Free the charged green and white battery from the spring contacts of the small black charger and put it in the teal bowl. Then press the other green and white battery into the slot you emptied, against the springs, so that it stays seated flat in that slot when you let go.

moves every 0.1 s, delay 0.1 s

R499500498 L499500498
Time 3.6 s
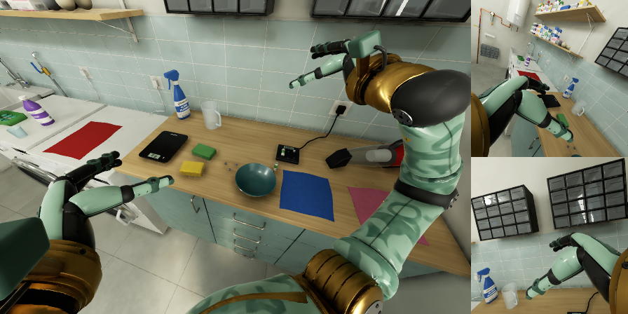C546 R534525338437541566554462575080t513490603i518589604m503590605e583561288 L465542285538534586592499460081t513510603i518411604m503411605e420531217

R499502498 L499503498
R500509498e500510500 L500510498e500509502
R500517498e500519500 L500517498e501518502
R499523499e500523500 L500523499e500522501
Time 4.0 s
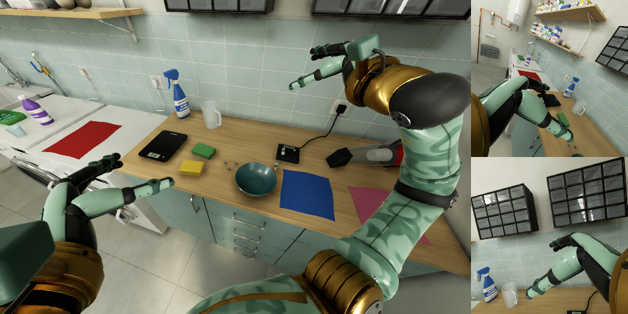C546 R534526338437541566554462575080t513490603i518589604m503590605e583560288 L465542285538534586592499460081t513510603i518411604m503411605e420529217

R499526499e502525499 L499526499e500521501
R499523498e501523500 L499523498e500520501
R500519497e500520500 L500520498e500520501
R500517497e499519501 L500517498e500521501
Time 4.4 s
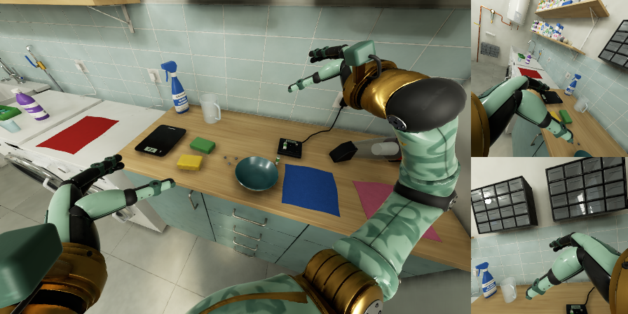C546 R534527338437541566554462575080t513490603i518589604m503590605e584561288 L465543285538534586592499460081t513510603i518411604m503411605e420530217

R499511498e497514502 L499511498e500518500
L499504498
hold
hold
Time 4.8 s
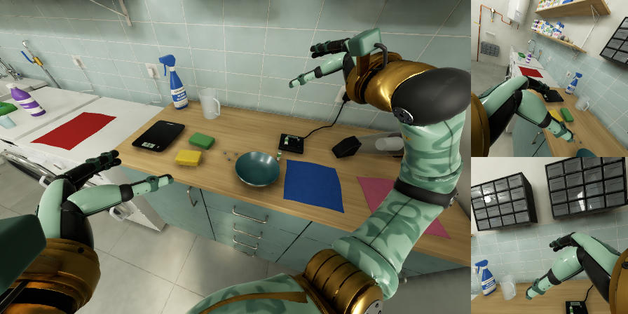C546 R534525338437541566554462575080t513490603i518589604m503590605e583561289 L465541285538534586592499460081t513510603i518411604m503411605e421531217

hold
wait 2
Ri498500500m500490501
Ri497500500m500463490
Ri496500500m501450470
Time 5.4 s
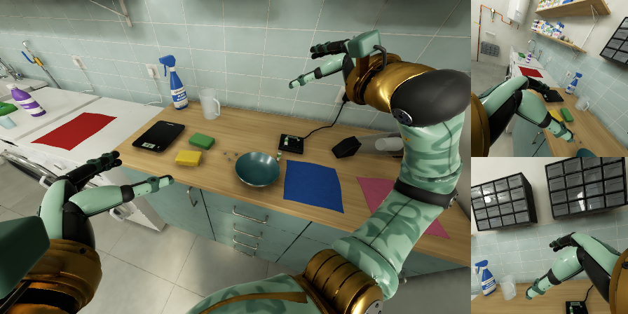C546 R534525338437541566554462575080t513490603i517589604m503588606e583561289 L465542285538534586592499460081t513510603i518411604m503411605e421531217

Ri497500500m502462462
Rm502482470
Ri499500500
Rm500498494
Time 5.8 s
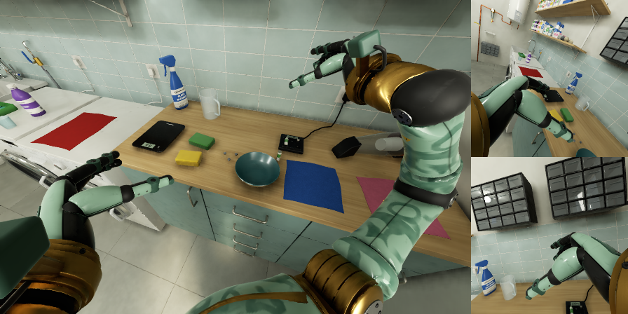C546 R534525338437541566554462575061t513490603i514589604m505538570e583561289 L465542285538534586592499460081t513510603i518411604m503411605e421531217

Rm500500495
R501504500499502500500t500507501i500493501
R503512505497505501500t500510499i500489497m500500498
R505521511495509501500t500511495i500488494
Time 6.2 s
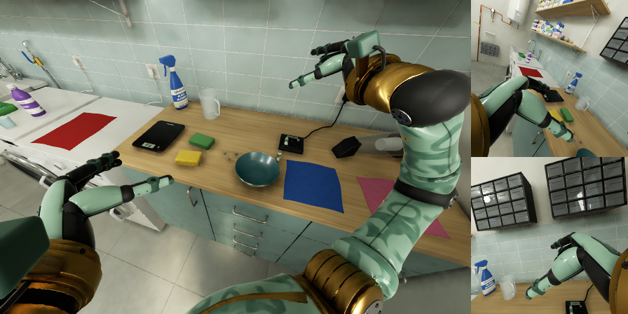C546 R534526339438541567555462575058t513491604i513587604m505537563e583561289 L465542285538534586592499460081t513510603i518411604m503411605e421531217

R507532517493513502500t500512488i500487486
R509539521491517502500t500511488i500489489
R511544524489519503500t500512491i500490493
R512546526488520503500t501511496i501490499
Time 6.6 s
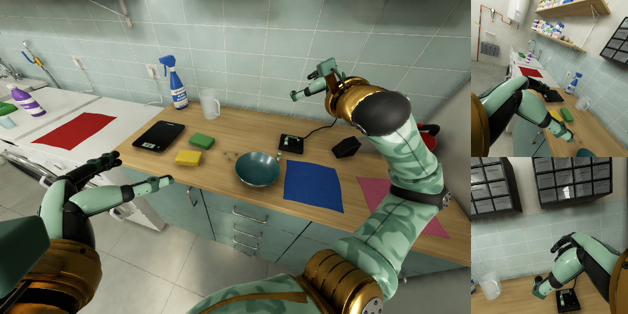C546 R538539347450547573569472566033t513507595i513569593m505537562e583564289 L465542285538534586592499460081t513510603i518411604m503411605e421531217

R512547526488520503500t501510498i501488500
R512547526489520503500t501510499i500495500
R511546526489520502500t500504499i501497498m500500499
R512546526488520502500t499496500i500497500m500500501
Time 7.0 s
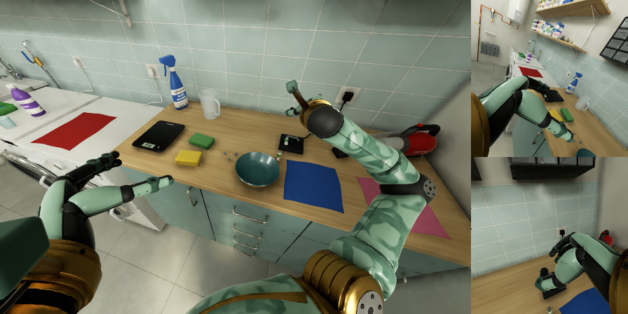C546 R544560359469558576587486546015t514519590i514557592m505536562e580565293 L465542285538534586592499460081t513510603i518411604m503411605e421531217

R512546526488520503500t500500501
R512546527489520503500t500501500m500500501
R511546527489520503500t501503500i500499500
R511545526489519503500t501504500
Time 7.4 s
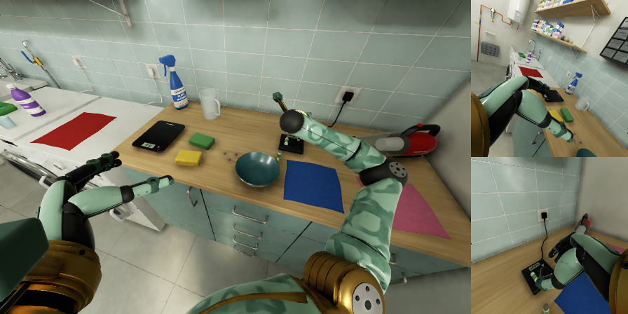C546 R550581371490570571598495519013t514520591i514555592m505536563e572564300 L465542285538534586592499460081t513510603i518411604m503411605e421531216

R510543524491516503500t501503499i501496498m500500499
R508540520494511502500t501509496i502490495m500500498
R506534516497506501500t500501500i500499500m500500499
R504528513499502501500t500500501i499504502m500500501
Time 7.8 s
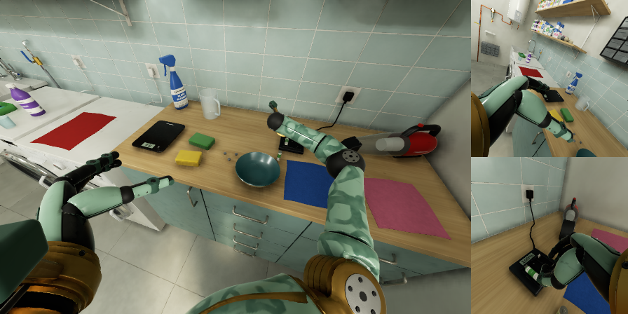C546 R555601382503579561600499496006t515525590i515551590m505536562e559567308 L465542285538534586592499460081t513510603i518411604m503411605e421530216

R503522509i499506503m500500501
R501514505
R500506501
hold
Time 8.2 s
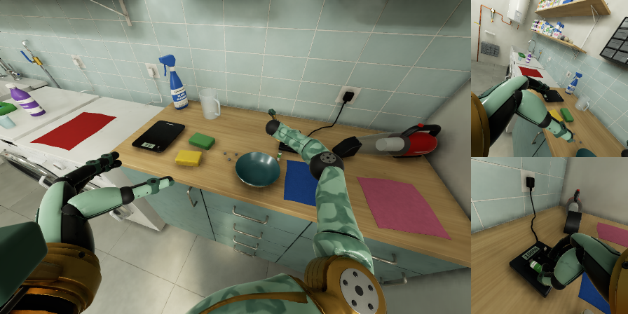C546 R557612387504580560600500493007t515525590i515554592m505536562e553572311 L465541284538534586592499460081t513510603i518411604m503411605e421530216

hold
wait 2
R499498497
R499498496
hold
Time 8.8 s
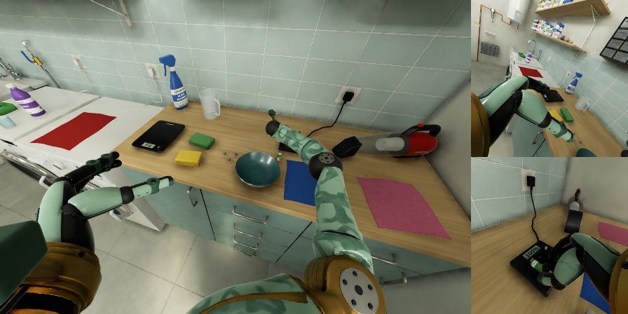C546 R557612387504580560600500494007t515525591i515554592m505536562e553572311 L465541285538534586592499460081t513510603i518411604m503411605e421530216

hold
R501505501
R502511505
R502512506
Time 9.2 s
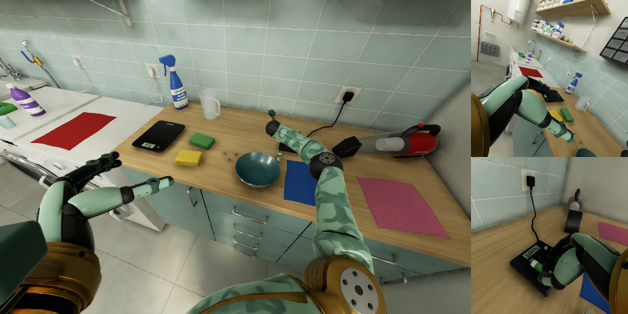C546 R557613388504580560600500494007t515525591i515554592m505536562e552572311 L465541285538534586592499460081t513510603i518411604m503411605e421530216

R502511504
R501509501500500500500
R500508498
R500506496
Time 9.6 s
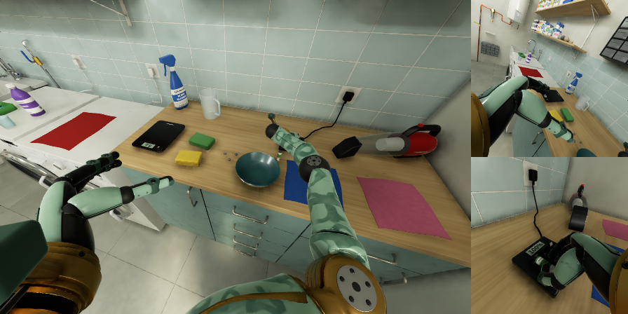C546 R558618391504580560600500494007t515525591i515554592m505536562e548576312 L465542285538534586592499460081t513510603i518411604m503411605e421530216

R500506496
hold
hold
hold
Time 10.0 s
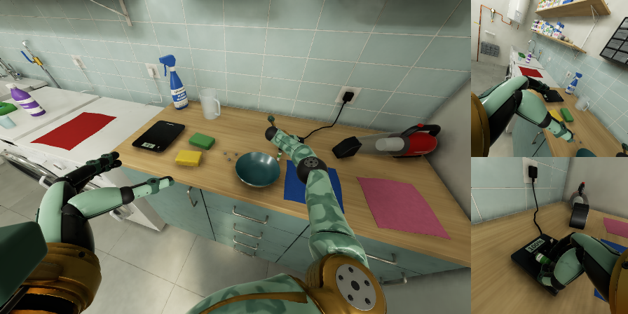C546 R558620391504580560600500494007t515525590i515554592m505536562e547577312 L465541285538534586592499460081t513510603i518411604m503411605e421530216

hold
Rt500504500i500496500
Rt499505500i500495500
hold
Rt499498500i500495500
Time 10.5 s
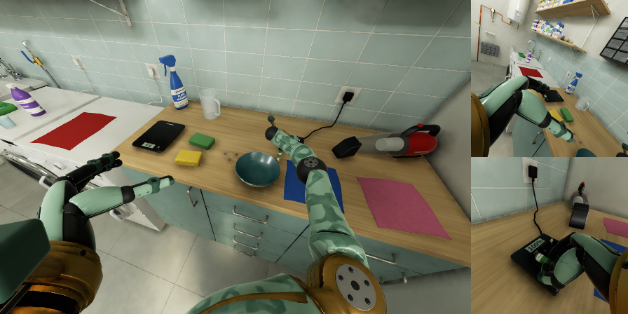C546 R558620391504580560600500494004t515527591i515551591m505536562e547577312 L466542285538534586592499460081t513510603i518411604m503411605e421530217

Rt500499499i501498499
Rt500503497i501495497m500500498
Rt501508496i502493496m500500497
Rt500509496i501493496
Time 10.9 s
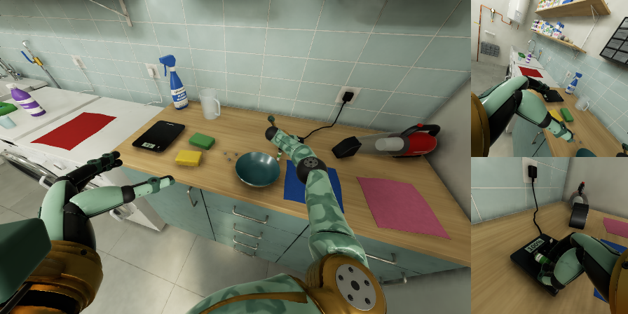C546 R558620391504580560600500494004t515526590i515549591m505536562e547577312 L466542285538534586592499460081t513510603i518411604m503411605e421530217

Rt500510496i501492496m500500497
R499500498500500500500m500500497
Rt501510496
Rm500500497
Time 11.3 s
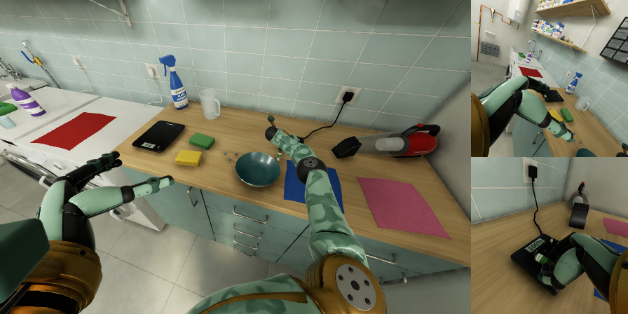C546 R558620391504580560600500493004t515526590i515549591m505536558e547578312 L465542285538534586592499460081t513510603i518411604m503411605e421530217

hold
R500500497
R500497497i502491496m500500498
R500494498
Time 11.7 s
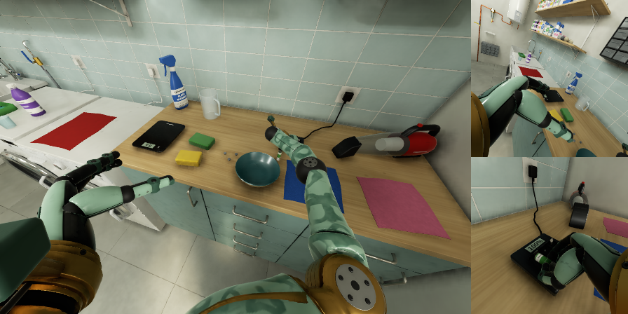C546 R558620391504580560600500494003t515527590i515549591m505536555e547577312 L465542285538534586592499460081t513510603i518411604m503411605e421530217

R500491497t500508496i501492496m500501498
R499490496t500505498i500495497
R499490495t500504498i500496498
R499489495
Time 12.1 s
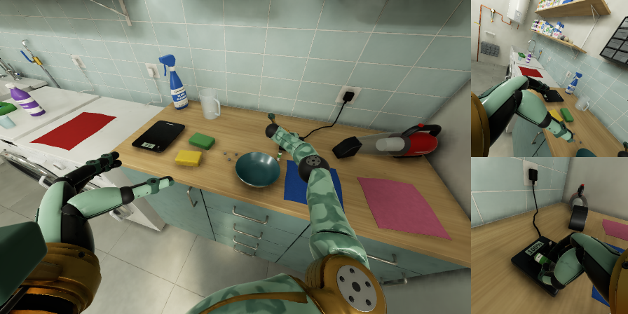C546 R558617390504580560600500494004t515527591i515549592m505537553e548576312 L465541284538534586592499460081t513510603i518411604m503411605e421530216

R500484494
R499479493
R499480494
R499484495
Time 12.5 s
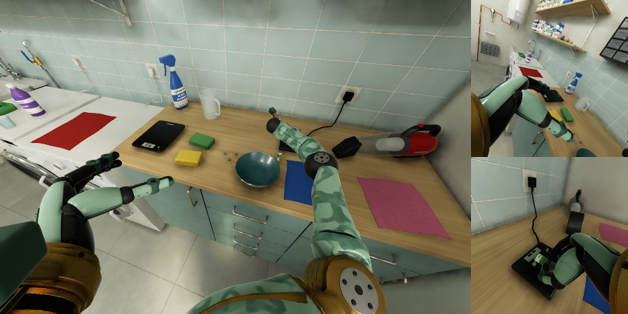C546 R558610389504580560600500494004t515527590i515549592m505537553e550572311 L465541285538534586592499460081t513510603i518411604m503411605e421530216

R498491496
R499497496
hold
hold
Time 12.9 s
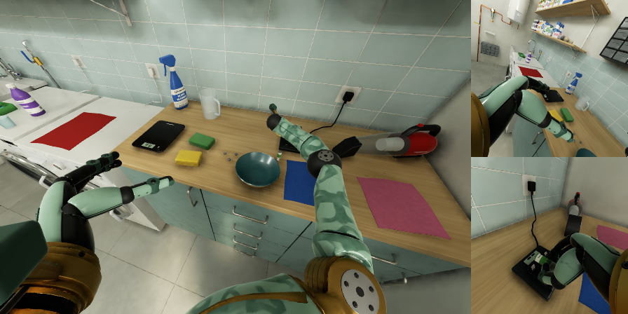C546 R557607389504580560600500494004t515527590i515549592m505537553e551570311 L465541285538534586592499460081t513510603i518411604m503411605e421530216

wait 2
R493498491500496500500e509503498
R485498482499491499500
R478497473498486499500
R472496466498483500500t501505498i501495497
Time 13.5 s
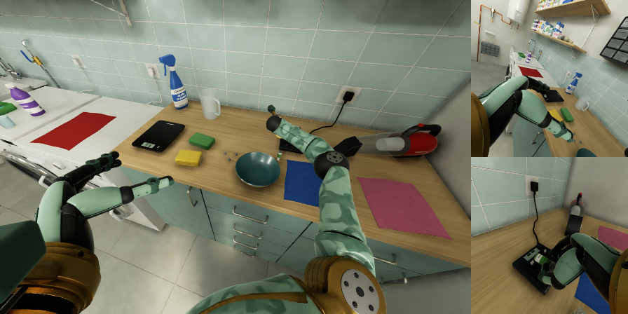C546 R554606385500580560600500500004t515527590i515549592m505537553e557570309 L465541284538534586592499460081t513510603i518411604m503411605e421530216

R467496463498480500500t501506497i501494496
R465497461497479499500t501507497i502493496
R465497461496478499500t501508497i502492496
R464497462496478499500t501509496i502492495
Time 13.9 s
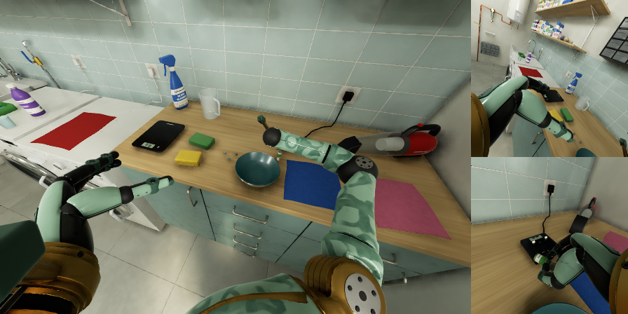C546 R540605370485582555596499528004t515527590i515549591m505537553e567568304 L465541285538534586592499460081t513510603i518411604m503411605e421530216

R464497462497478499500
R466500463497479499500t501510495i501491495
R472510468497482500500
R478521476497487500500
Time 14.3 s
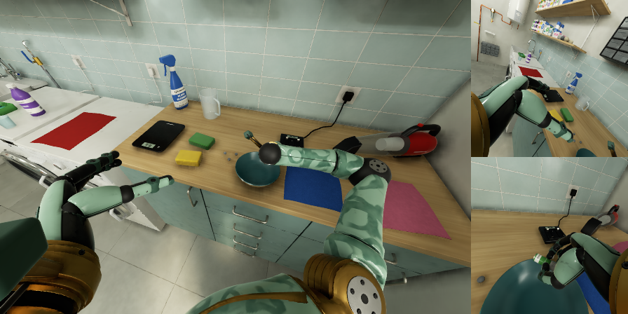C546 R525604354470584545582499557003t515527591i517549591m505537553e571567302 L465541285538534586592499460081t513510603i518411604m503411605e421530216

R488529487498493500500
R496532495499497500500e496514504
R499527497
R500519498t501509496i499492496
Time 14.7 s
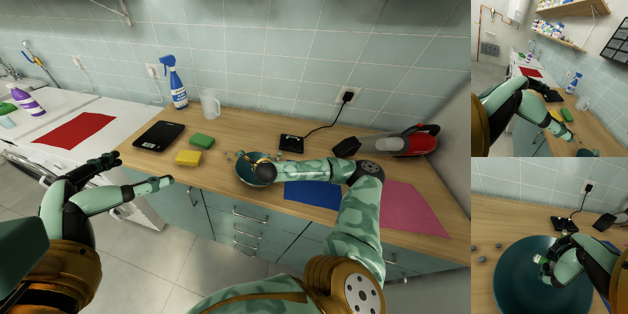C546 R519616348465585539574500567003t515527591i518548592m505537553e570571303 L465541285538534586592499460081t513510603i518411604m503411605e421530217

R500513498t502508497i499493496
R500510498t501505498i498496498
R499506498
hold
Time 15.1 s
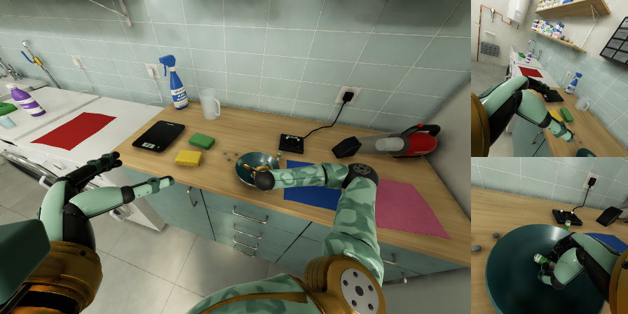C546 R519623348465585538574500567003t516527591i516549592m505537553e569574304 L465542285538534586592499460081t513510603i518411604m503411605e421530216

hold
hold
hold
R500499499
R500499500
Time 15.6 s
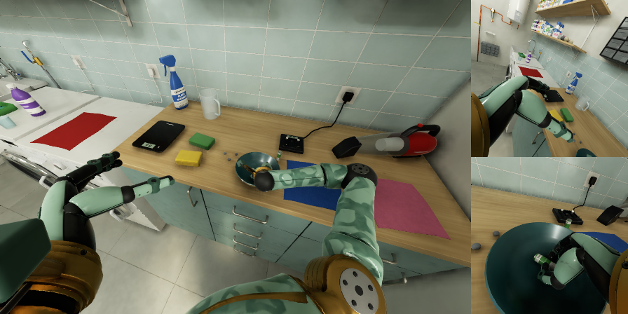C546 R519623348465585538574500567004t516527591i515549592m505537553e569574304 L465542285538534586592499460081t513510603i518411604m503411605e421530217

hold
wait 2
Rt500503499i500498499
Rt500499500i500499500
Rt500498500i500502500
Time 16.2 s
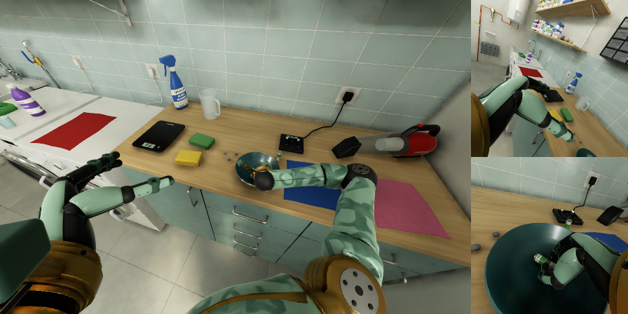C546 R519623348465585538574500567004t516527591i515549592m505537553e569574304 L465542285538534586592499460081t513510603i518411604m503411605e421530217

Rt500497500i500503500
Rt499494500i499507500m500500501
Ri499508499m500499505
Rt499497500i499506500m500498506
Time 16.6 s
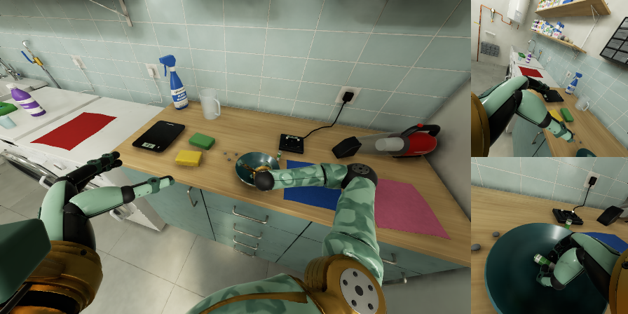C546 R519623348465585538574500567010t515523591i515553592m505537553e569574304 L465542285538534586592499460081t513510603i518411604m503411605e421530217

Rm500499506
R500496498i500501500m500500505
R500489498
R501482499
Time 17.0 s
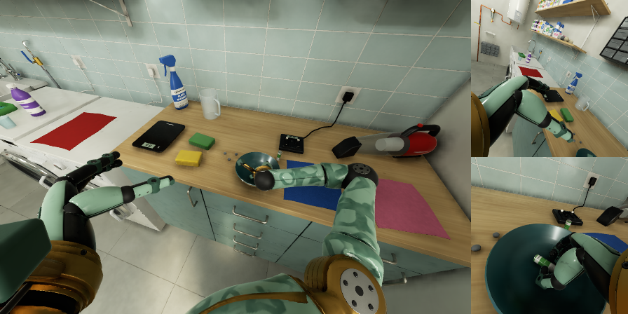C546 R519622348465585538574500567013t515521591i514558592m505536561e569574304 L465542285538534586592499460081t513510603i518411604m503411605e421530217

R503477500
R506475501
R509474502
R509478503
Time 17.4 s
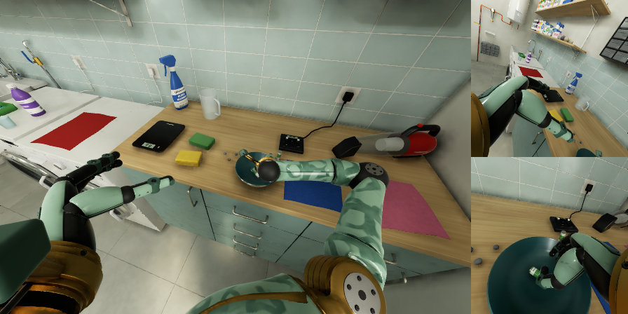C546 R521612349465585538574500567013t514521591i514558591m505536562e572571302 L465542285538534586592499460081t513510603i518411604m503411605e421530217

R507484502
R504490501
hold
R500498499
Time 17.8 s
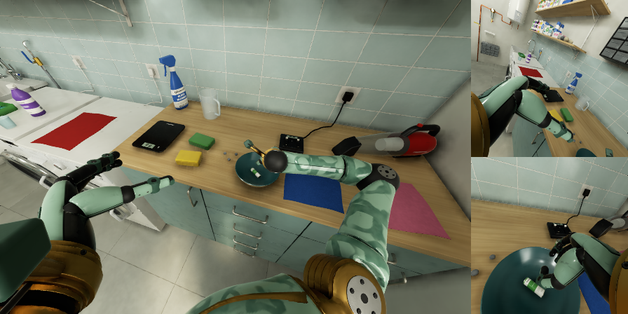C546 R524606350465585538574500567013t514521591i514558591m505536562e574569300 L465542285538534586592499460081t513510603i518411604m503411605e421530217

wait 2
Ri500501502
Rt500495506i498507508
Rt500484513i498519513
Rt501475512i499525510
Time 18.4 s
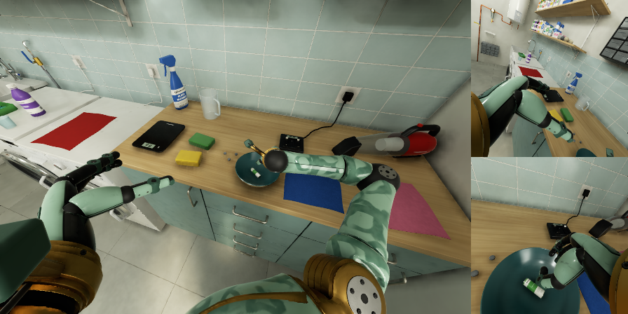C546 R524606350465585538574500567018t514518594i513563597m505536562e574569300 L465542285538534586592499460081t513510603i518411604m503411605e421530217

Rt501474506i501521504
Rt498483501
Ri501505499
Rt498497499
hold
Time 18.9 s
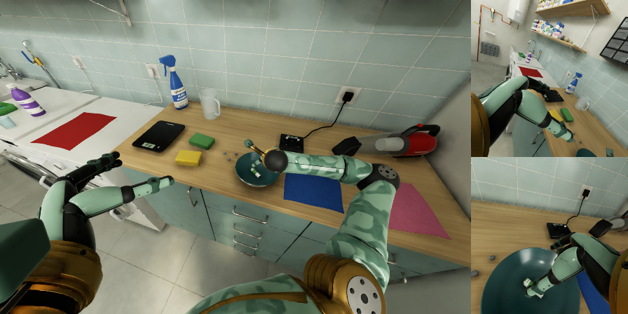C546 R524606350465585538574500567059t514490604i513587604m505536562e574569300 L465542285538534586592499460081t513510603i518411604m503411605e421530217

hold
R509500501504500503500t500503501i500497501
R519499504507499507500t500515501i500485501
R527499506510499509500t500517501i499483501
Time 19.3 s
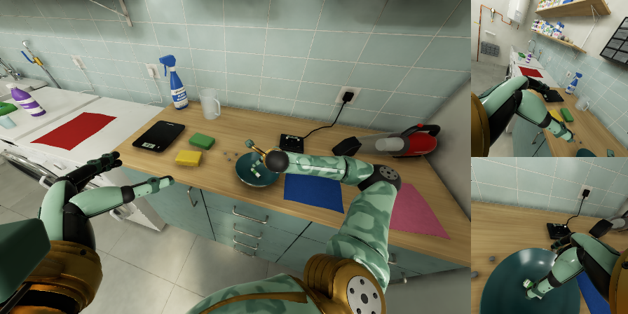C546 R526606351463584540574500567060t513490603i513588604m505536562e577570298 L465542285538534586592499460081t513510603i518411604m503411605e421530216

R532499507512499511500i500486500
R534499508513499511500t500511500i500487500
R533499508513500511500t500514500i500487500
R532501508513500511500t500505500i500497500
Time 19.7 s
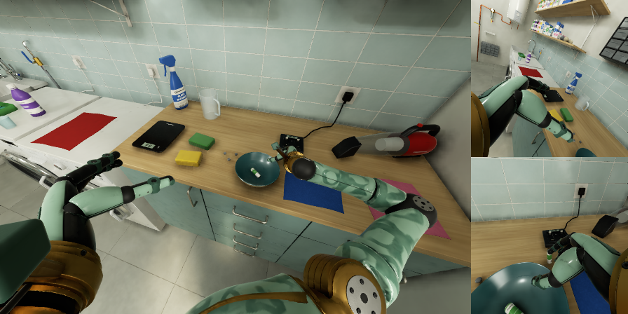C546 R538605355450569552573501569033t513507604i513569605m505536562e588577284 L465542285538534586592499460081t513510603i518411604m503411605e421530217

R531502509512499511500t500509499i500495499m500500499
R524508509510499509500t500502500i500496500m500500501
R514513507507500506500t500503500i500496500
R504515504504500503500t500503500i500498500
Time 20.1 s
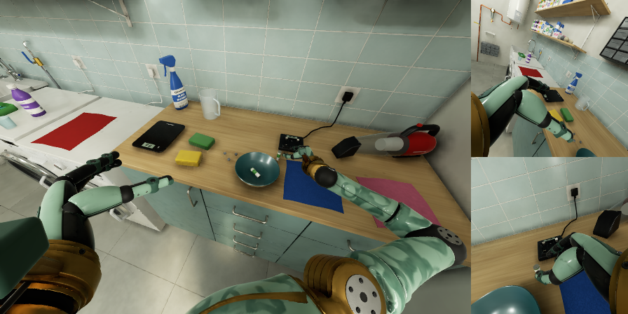C546 R551606360440551562572500569019t513517604i513561605m505536561e593582272 L465542285538534586592499460081t513510603i518411604m503411605e420531217

R499514503t500506499i500496499m500500499
R498509501t500502500i500499500m500501500
Rt500503500i500497500
R499499498t500508498i501492498m500500498
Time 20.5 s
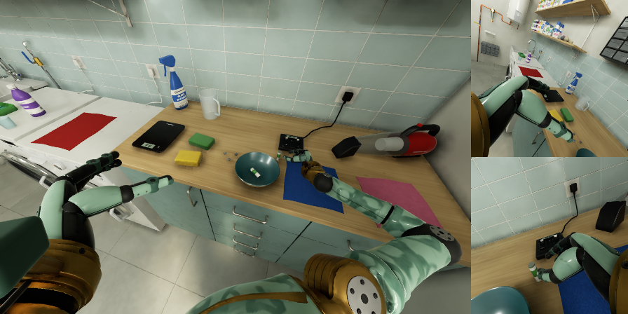C546 R552612362439547564572500570013t513521604i513558604m505536562e592583273 L465542285538534586592499460081t513510603i518411604m503411605e420531217

Rt500501500i500499500m499500500
R499500499t500498501i500503501m500500501
R495505504i499505501
R491510508i499502501
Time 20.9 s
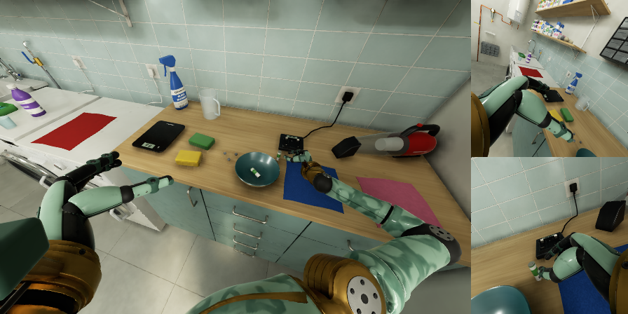C546 R551612362439547564572500569010t513523604i513556605m505537562e592583273 L465542285538534586592499460081t513510603i518411604m503411605e420531217

R489511509
R490511508499500500500
R492509507
R494506504
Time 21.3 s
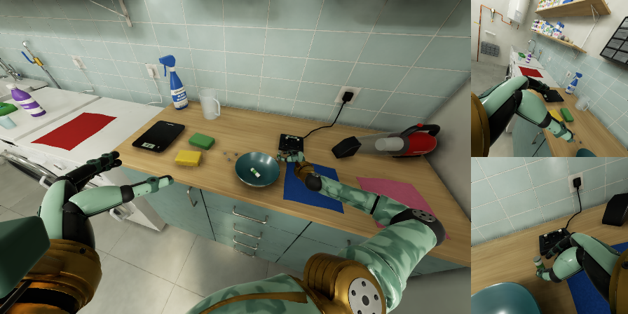C546 R547617366439547563572500570014t513521605i513558606m505537563e589581281 L465542285538534586592499460081t513510603i518411604m503411605e420531217

R497503501
hold
hold
Rt500506500i501495500
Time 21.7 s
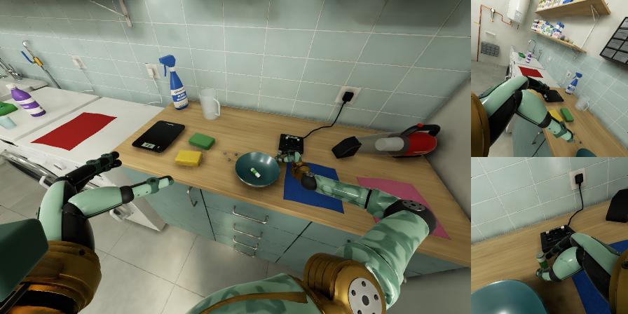C546 R546619368439547563572500569014t513521605i512558606m505537563e588580284 L465542285538534586592499460081t513510603i518411604m503411605e420531217

R499499499t500507500i501494500
Ri500494500
Rt500506500i500494500
Rt499505500i500494500
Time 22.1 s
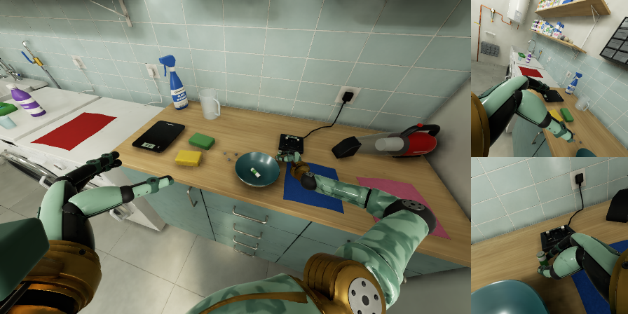C546 R546619368439548563572500569005t513527605i513552606m505537563e588580284 L465542285538534586592499460081t513510603i518411604m503411605e420531217

Rt500502499i501497499
Rt500506497i501493497m500500499
Rt501511496i502490496m500500497
Rt501512496i501489496
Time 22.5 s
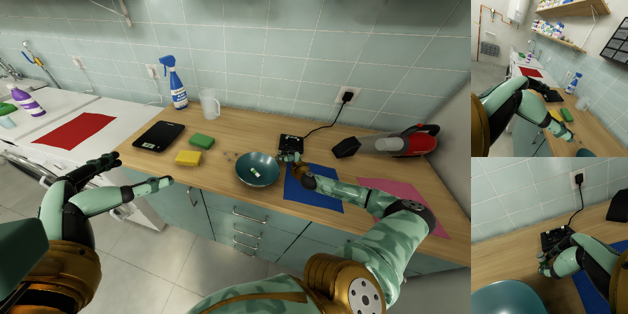C546 R546619368439548563572500569003t513527604i513550605m505537562e588580284 L465542285538534586592499460081t513510603i518411604m503411605e420531217

Rm500500497
Rm500500497
hold
Rt502511497m500500497
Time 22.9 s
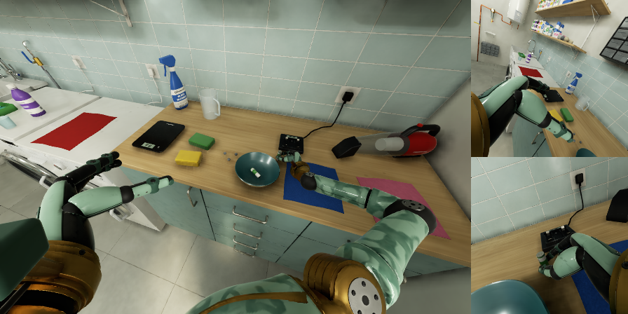C546 R546619368439548563572500569002t512528604i513550605m506537558e588580284 L465542285538534586592499460081t513510603i518411604m503411605e420531217

R500499499500500499500
R500497503494501494500
R500494507488501489500m500500498
R500496508485500486500
R499499507486499486500
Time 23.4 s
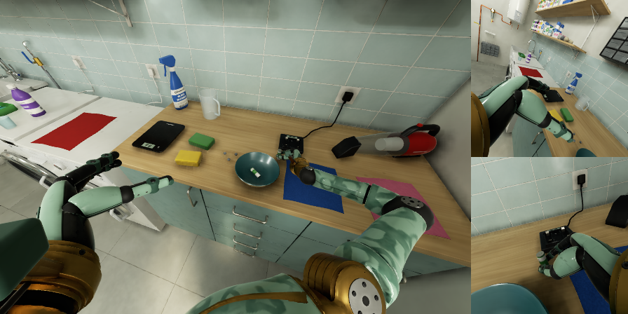C546 R546618370444558559573500569002t513528604i513550605m506537556e587578286 L465542285538534586592499460081t513510603i518411604m503411605e420531217

R497500505492499492500m500500498
R496500504497500497500
R495501504
R494503505
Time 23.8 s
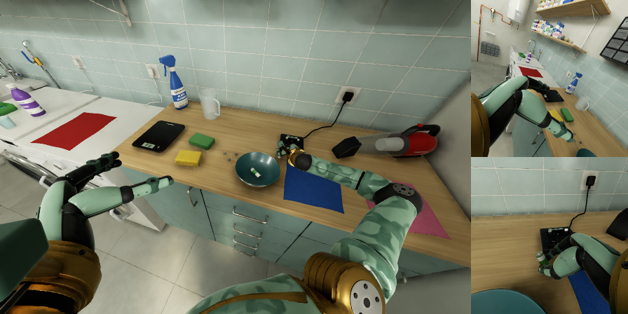C546 R546619372452572549572500569002t513528604i513550605m506537554e583574291 L465542285538534586592499460081t513510603i518411604m503411605e421531216

R493505505
R494506504
R496506503
R497505502
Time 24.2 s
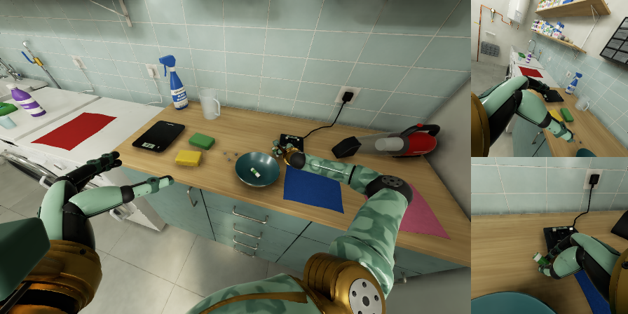C546 R543621375452573549572500569002t514529604i513550605m506537553e580573295 L465542285538534586592499460081t513510603i518411604m503411605e421531217

R497503500
R498502499
R499501499
hold
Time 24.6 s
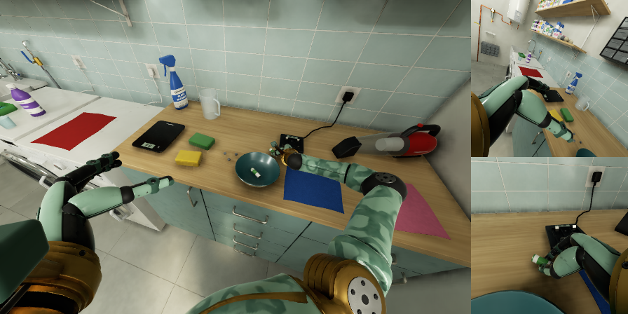C546 R542623376452572549572500569001t514529604i513549605m506537553e578573297 L465542285538534586592499460081t513510603i518411604m503411605e421531216

hold
R500490498
R500479498
R501472499500503501500
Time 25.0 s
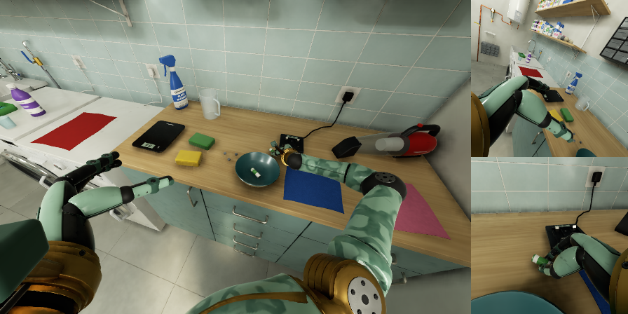C546 R542621376452572549572500569001t514529604i513550605m506537553e578572296 L465542285538534586592499460081t513510603i518411604m503411605e421531216

R503471501500507502500
R505479503500512503500
R507489505500517503500e490495509
R509496507500520504500e486498513
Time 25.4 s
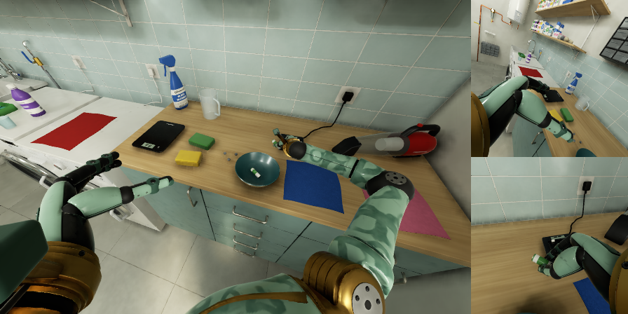C546 R543611377455571554579503562002t514529605i513550605m506537553e579570296 L465542285538534586592499460081t513510603i518411604m503411605e420531216

R509499507500521505500e484495513
R509499506500522504500e481493514
R510498506500522504500e480495514
R509499506500521505500
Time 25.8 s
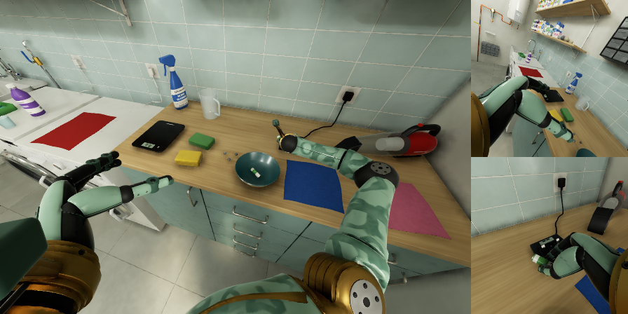C546 R548609381470569565594509534002t514529605i513550605m506537553e572568301 L465541285538534586592499460081t513510603i518411604m503411605e421531216

R509499507499521505500
R510500507499522504500t500510496i502489496m500501499
R510499507500521504500
R509499507500521504500
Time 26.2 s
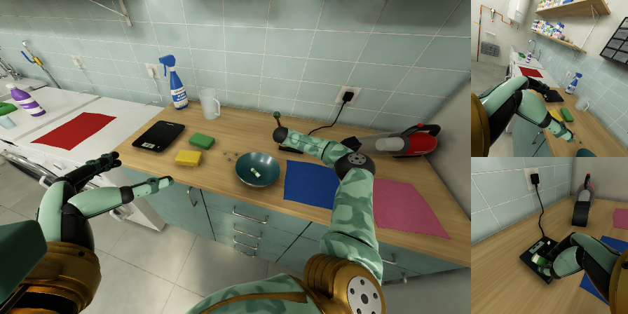C546 R553610385487569572599516502002t514529604i513550605m506537553e563567306 L465541285538534586592499460081t513510603i518411604m503411605e421530216

R508499506500520504500
R506499504500515503500
R504499502500510502500
R503499499500506501500
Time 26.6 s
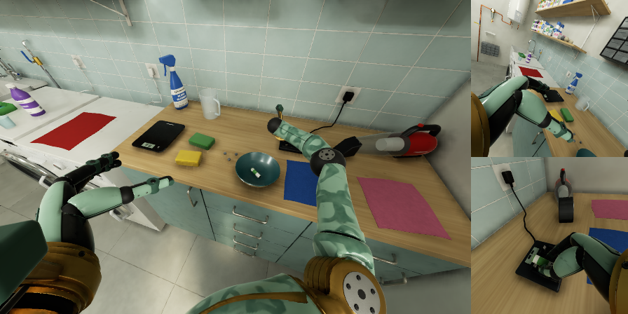C546 R557609389504569572594522475003t513528604i513550605m506538552e551568311 L465542285538534586592499460081t513510603i518411604m503411605e421530216

hold
hold
hold
hold
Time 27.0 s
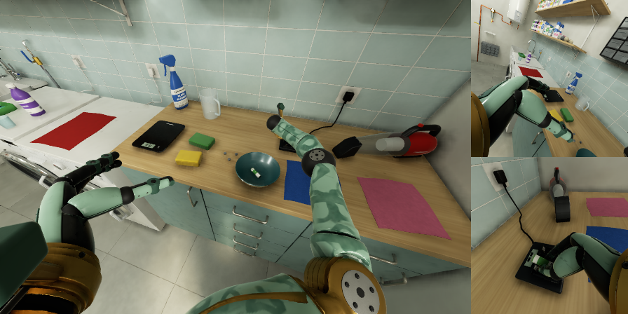C546 R558609389507569572592523470003t513528604i513550605m506538552e548570311 L466541284538534586592499460081t513510603i518411604m503411605e421530216

hold
R499499496
hold
hold
hold
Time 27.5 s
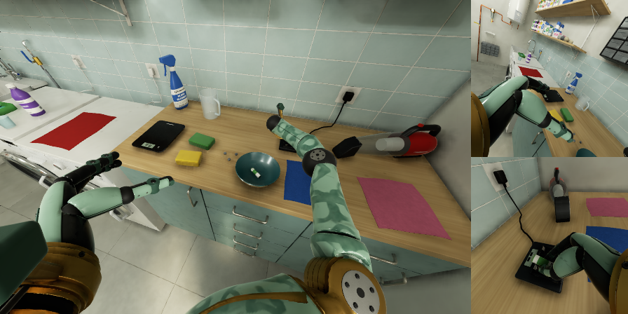C546 R558609389507569572593523470003t513528604i513550605m506538552e548569311 L465542285538534586592499460081t513510603i518411604m503411605e421530216

R500503496500496500500
R500507496500492500500
R500508496500492500500
R499507496500495500500
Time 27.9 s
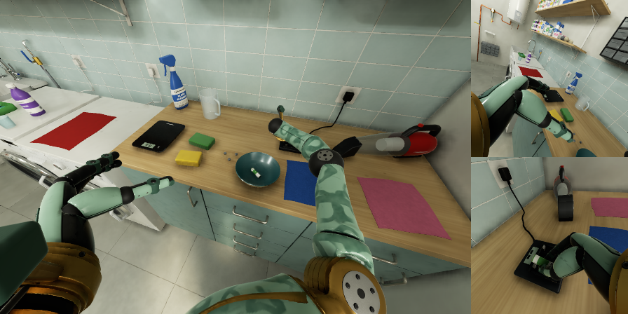C546 R558612389501569572595523477003t513528604i513550605m506538552e552569311 L465541285538534586592499460081t513510603i518411604m503411605e421530216

R499506497
R499507498
R499507498
R500506497
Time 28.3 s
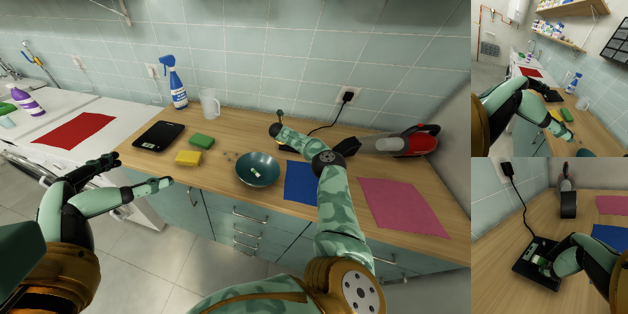C546 R558615389499569572595523479003t513528604i513550605m506538552e554570310 L465542285538534586592499460081t513510603i518411604m503411605e421530216

R500503497
Rt500508498i501493498
Rt500503499i500497499
Rt500499500i500501500
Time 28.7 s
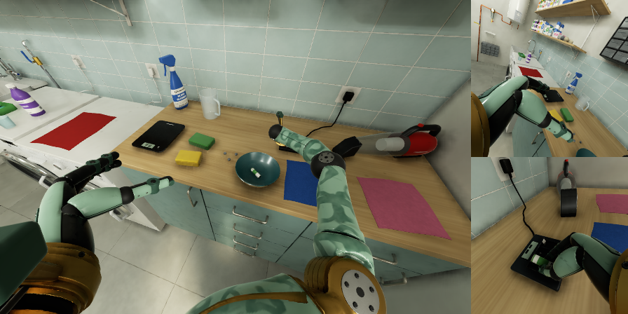C546 R558616388499569572595523479003t513528604i513550605m506538552e553571310 L465541284538534586592499460081t513510603i518411604m503411605e421530216

Rt500498500i500502500
Rt500497500i500502500
Rt500498500
Rt500499500i500502500m500500501
Rm500500502
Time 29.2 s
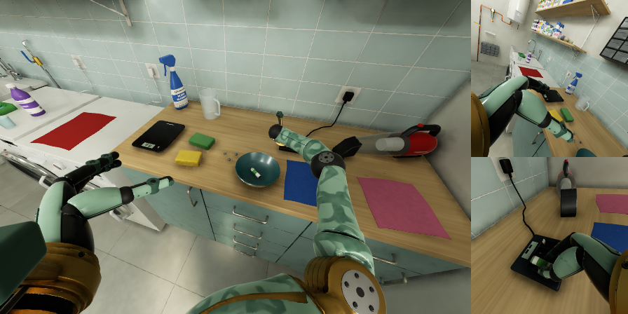C546 R558616389499569572595523479007t513525604i513552605m506538552e554571310 L465541285538534586592499460081t513510603i518411604m503411605e421530216

Rm500499506
Rt500499500m500499507
hold
Rm500499503
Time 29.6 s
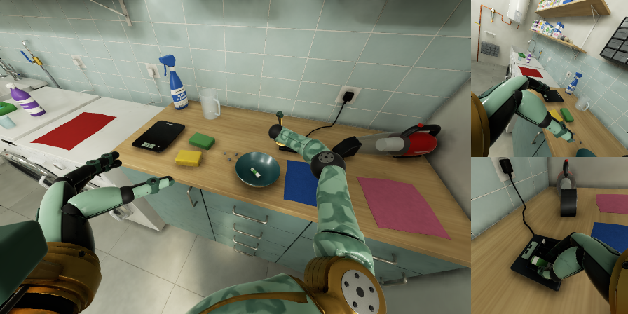C546 R558616389499569572595523479008t513524604i513554605m506537559e553571310 L465541285538534586592499460081t513510603i518411604m503411605e421530216

Rm499500502
R500498497
R500493497
R500487498500500499500t500503500i500496500m500500502
R499486498500499497500t500504500i500495500
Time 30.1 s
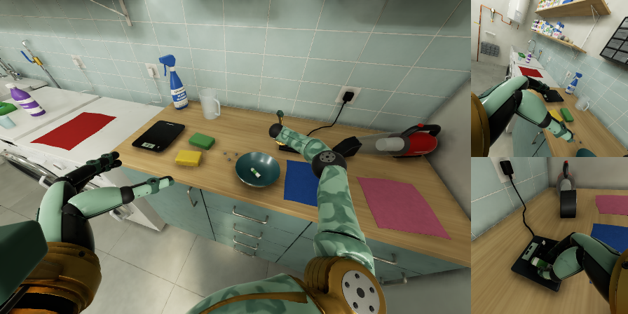C546 R558614388499569572595523479009t513524604i513554605m505537561e554570310 L465542285538534586592499460081t513510603i518411604m503411605e421530216

R499489498500498494500t500504500i500495500
R499494498500497490500t500504500i500496500
R499498498499495487500t500504500
R499499498499496488500t499500500
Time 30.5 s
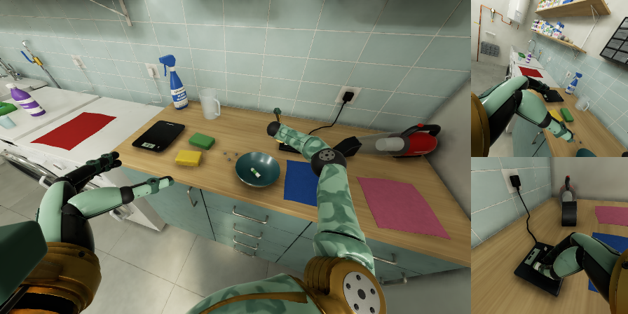C546 R558611389505569572598511483001t513529604i513549606m505537563e553569310 L465541285538534586592499460081t513510603i518411604m503411605e421530216

R500499498499497491500t500504499i501494498m500500499
R500499498499498495500t500502500i500499500m500500499
R500500498t500503499i500497499
R500503498t501506498i501495498m500500498
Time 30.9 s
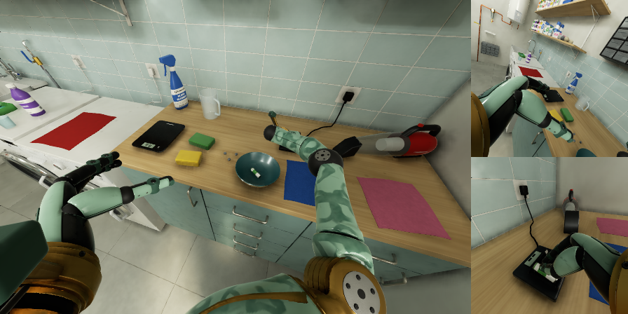C546 R558611389510570571599500487000t513532604i514545605m505537562e552569311 L465542285538534586592499460081t513510603i518411604m503411605e421530216

R500507497t500500501i500502500m500500501
R500509497m500500501
R500509498
R499508498t500499500
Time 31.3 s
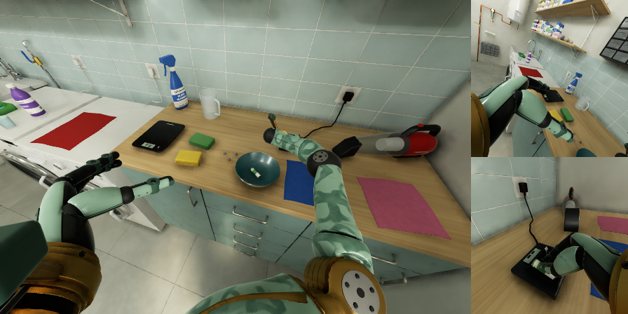C546 R558614389510570571599500487000t513532605i514546605m505537562e551570311 L465541285538534586592499460081t513510603i518411604m503411605e421530216

R499508497
R500506498
hold
Rt498499500
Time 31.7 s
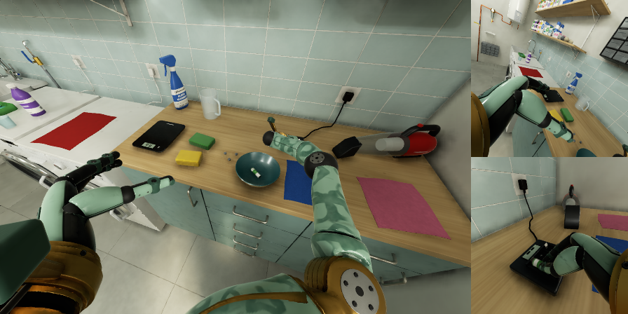C546 R558617389510570571599500487000t514532604i514547605m505537562e550572312 L466542285538534586592499460081t513510603i518411604m503411605e421530217

Rt499502499i500498499
Rt499507498i501495498m500500498
Rm500500497
R501499498t499504499i500497499m500500498
R501492498t499500500i500499500m500500501
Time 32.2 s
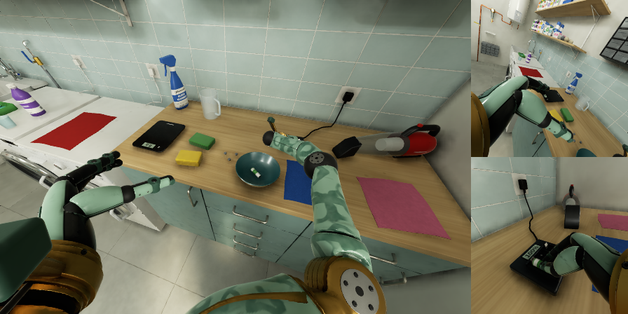C546 R558617389509570571599500487000t514534604i514546604m505537560e550572312 L466542285538534586592499460081t513510603i518411604m503411605e421530217

R501482497t500498500i500501500
R499475493498502500500t500492501i499507501
R496471487495503501500t500484501i499516501m500500501
R492468479491504502500t499477501i499524501
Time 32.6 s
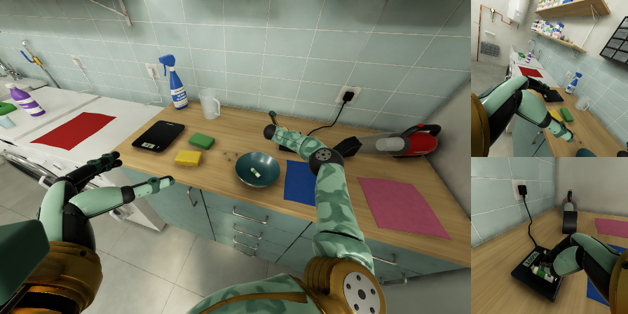C546 R558609387511572569599500485001t514530604i514549605m505537562e551568310 L465541285538534586592499460081t513510603i518411604m503411605e421530216

R492466474487506503500t499472500i499528500
R492467473486507503500t499472499i500525500
R492470475486506503500t499478498i500518499
R494477480489505502500t500487498i501511498
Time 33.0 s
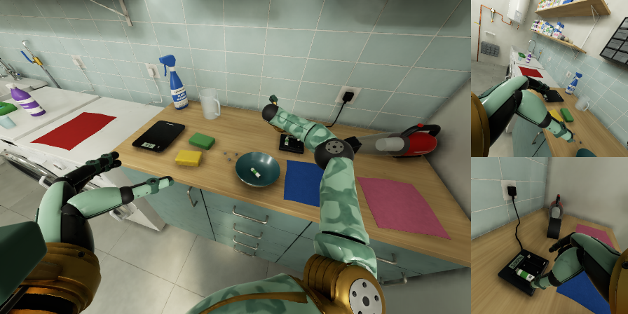C546 R555595377512583554597501477048t513498605i513582606m505537562e551560309 L465541285538534586592499460081t513510603i518411604m503411605e421530216

R496484485493503501500
R498491491496502500500i500502499
hold
R500500498500500500500
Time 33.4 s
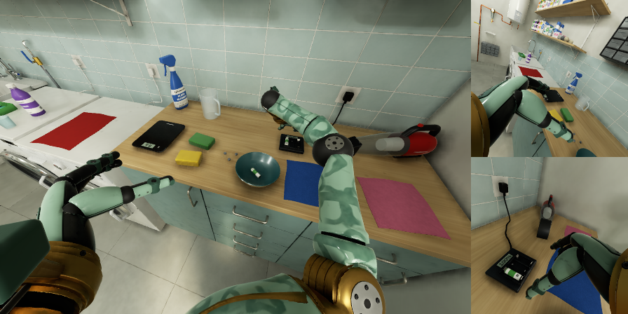C546 R553589372513588545596500473059t513490603i513587605m505537562e549556308 L466542285538534586592499460081t513510603i518411604m503411605e421530216

hold
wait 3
R499500497
hold
hold
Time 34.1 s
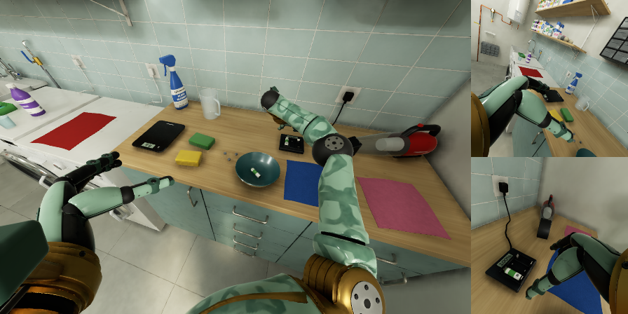C546 R553589372513588545596500473058t513490603i513585605m505537562e549556308 L465541285538534586592499460081t513510603i518411604m503411605e421530216

hold
hold
hold
hold
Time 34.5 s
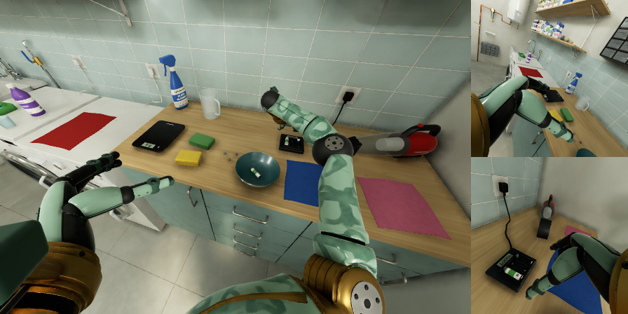C546 R553589372513588545596500473058t513490603i513585605m505537562e549556308 L465541285538534586592499460081t513510603i518411604m503411605e421530216

hold
hold
hold
hold
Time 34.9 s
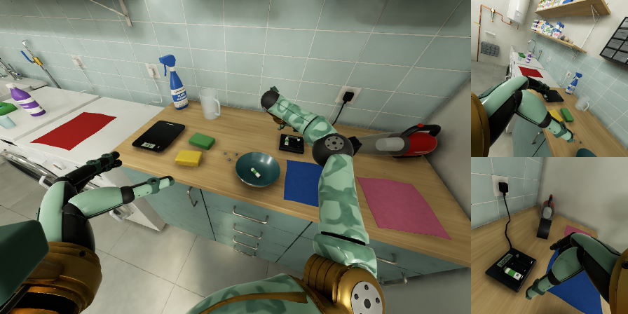C546 R553589372513588545596500473058t513490603i513585605m505537562e549556308 L465542285538534586592499460081t513510603i518411604m503411605e421530216

done
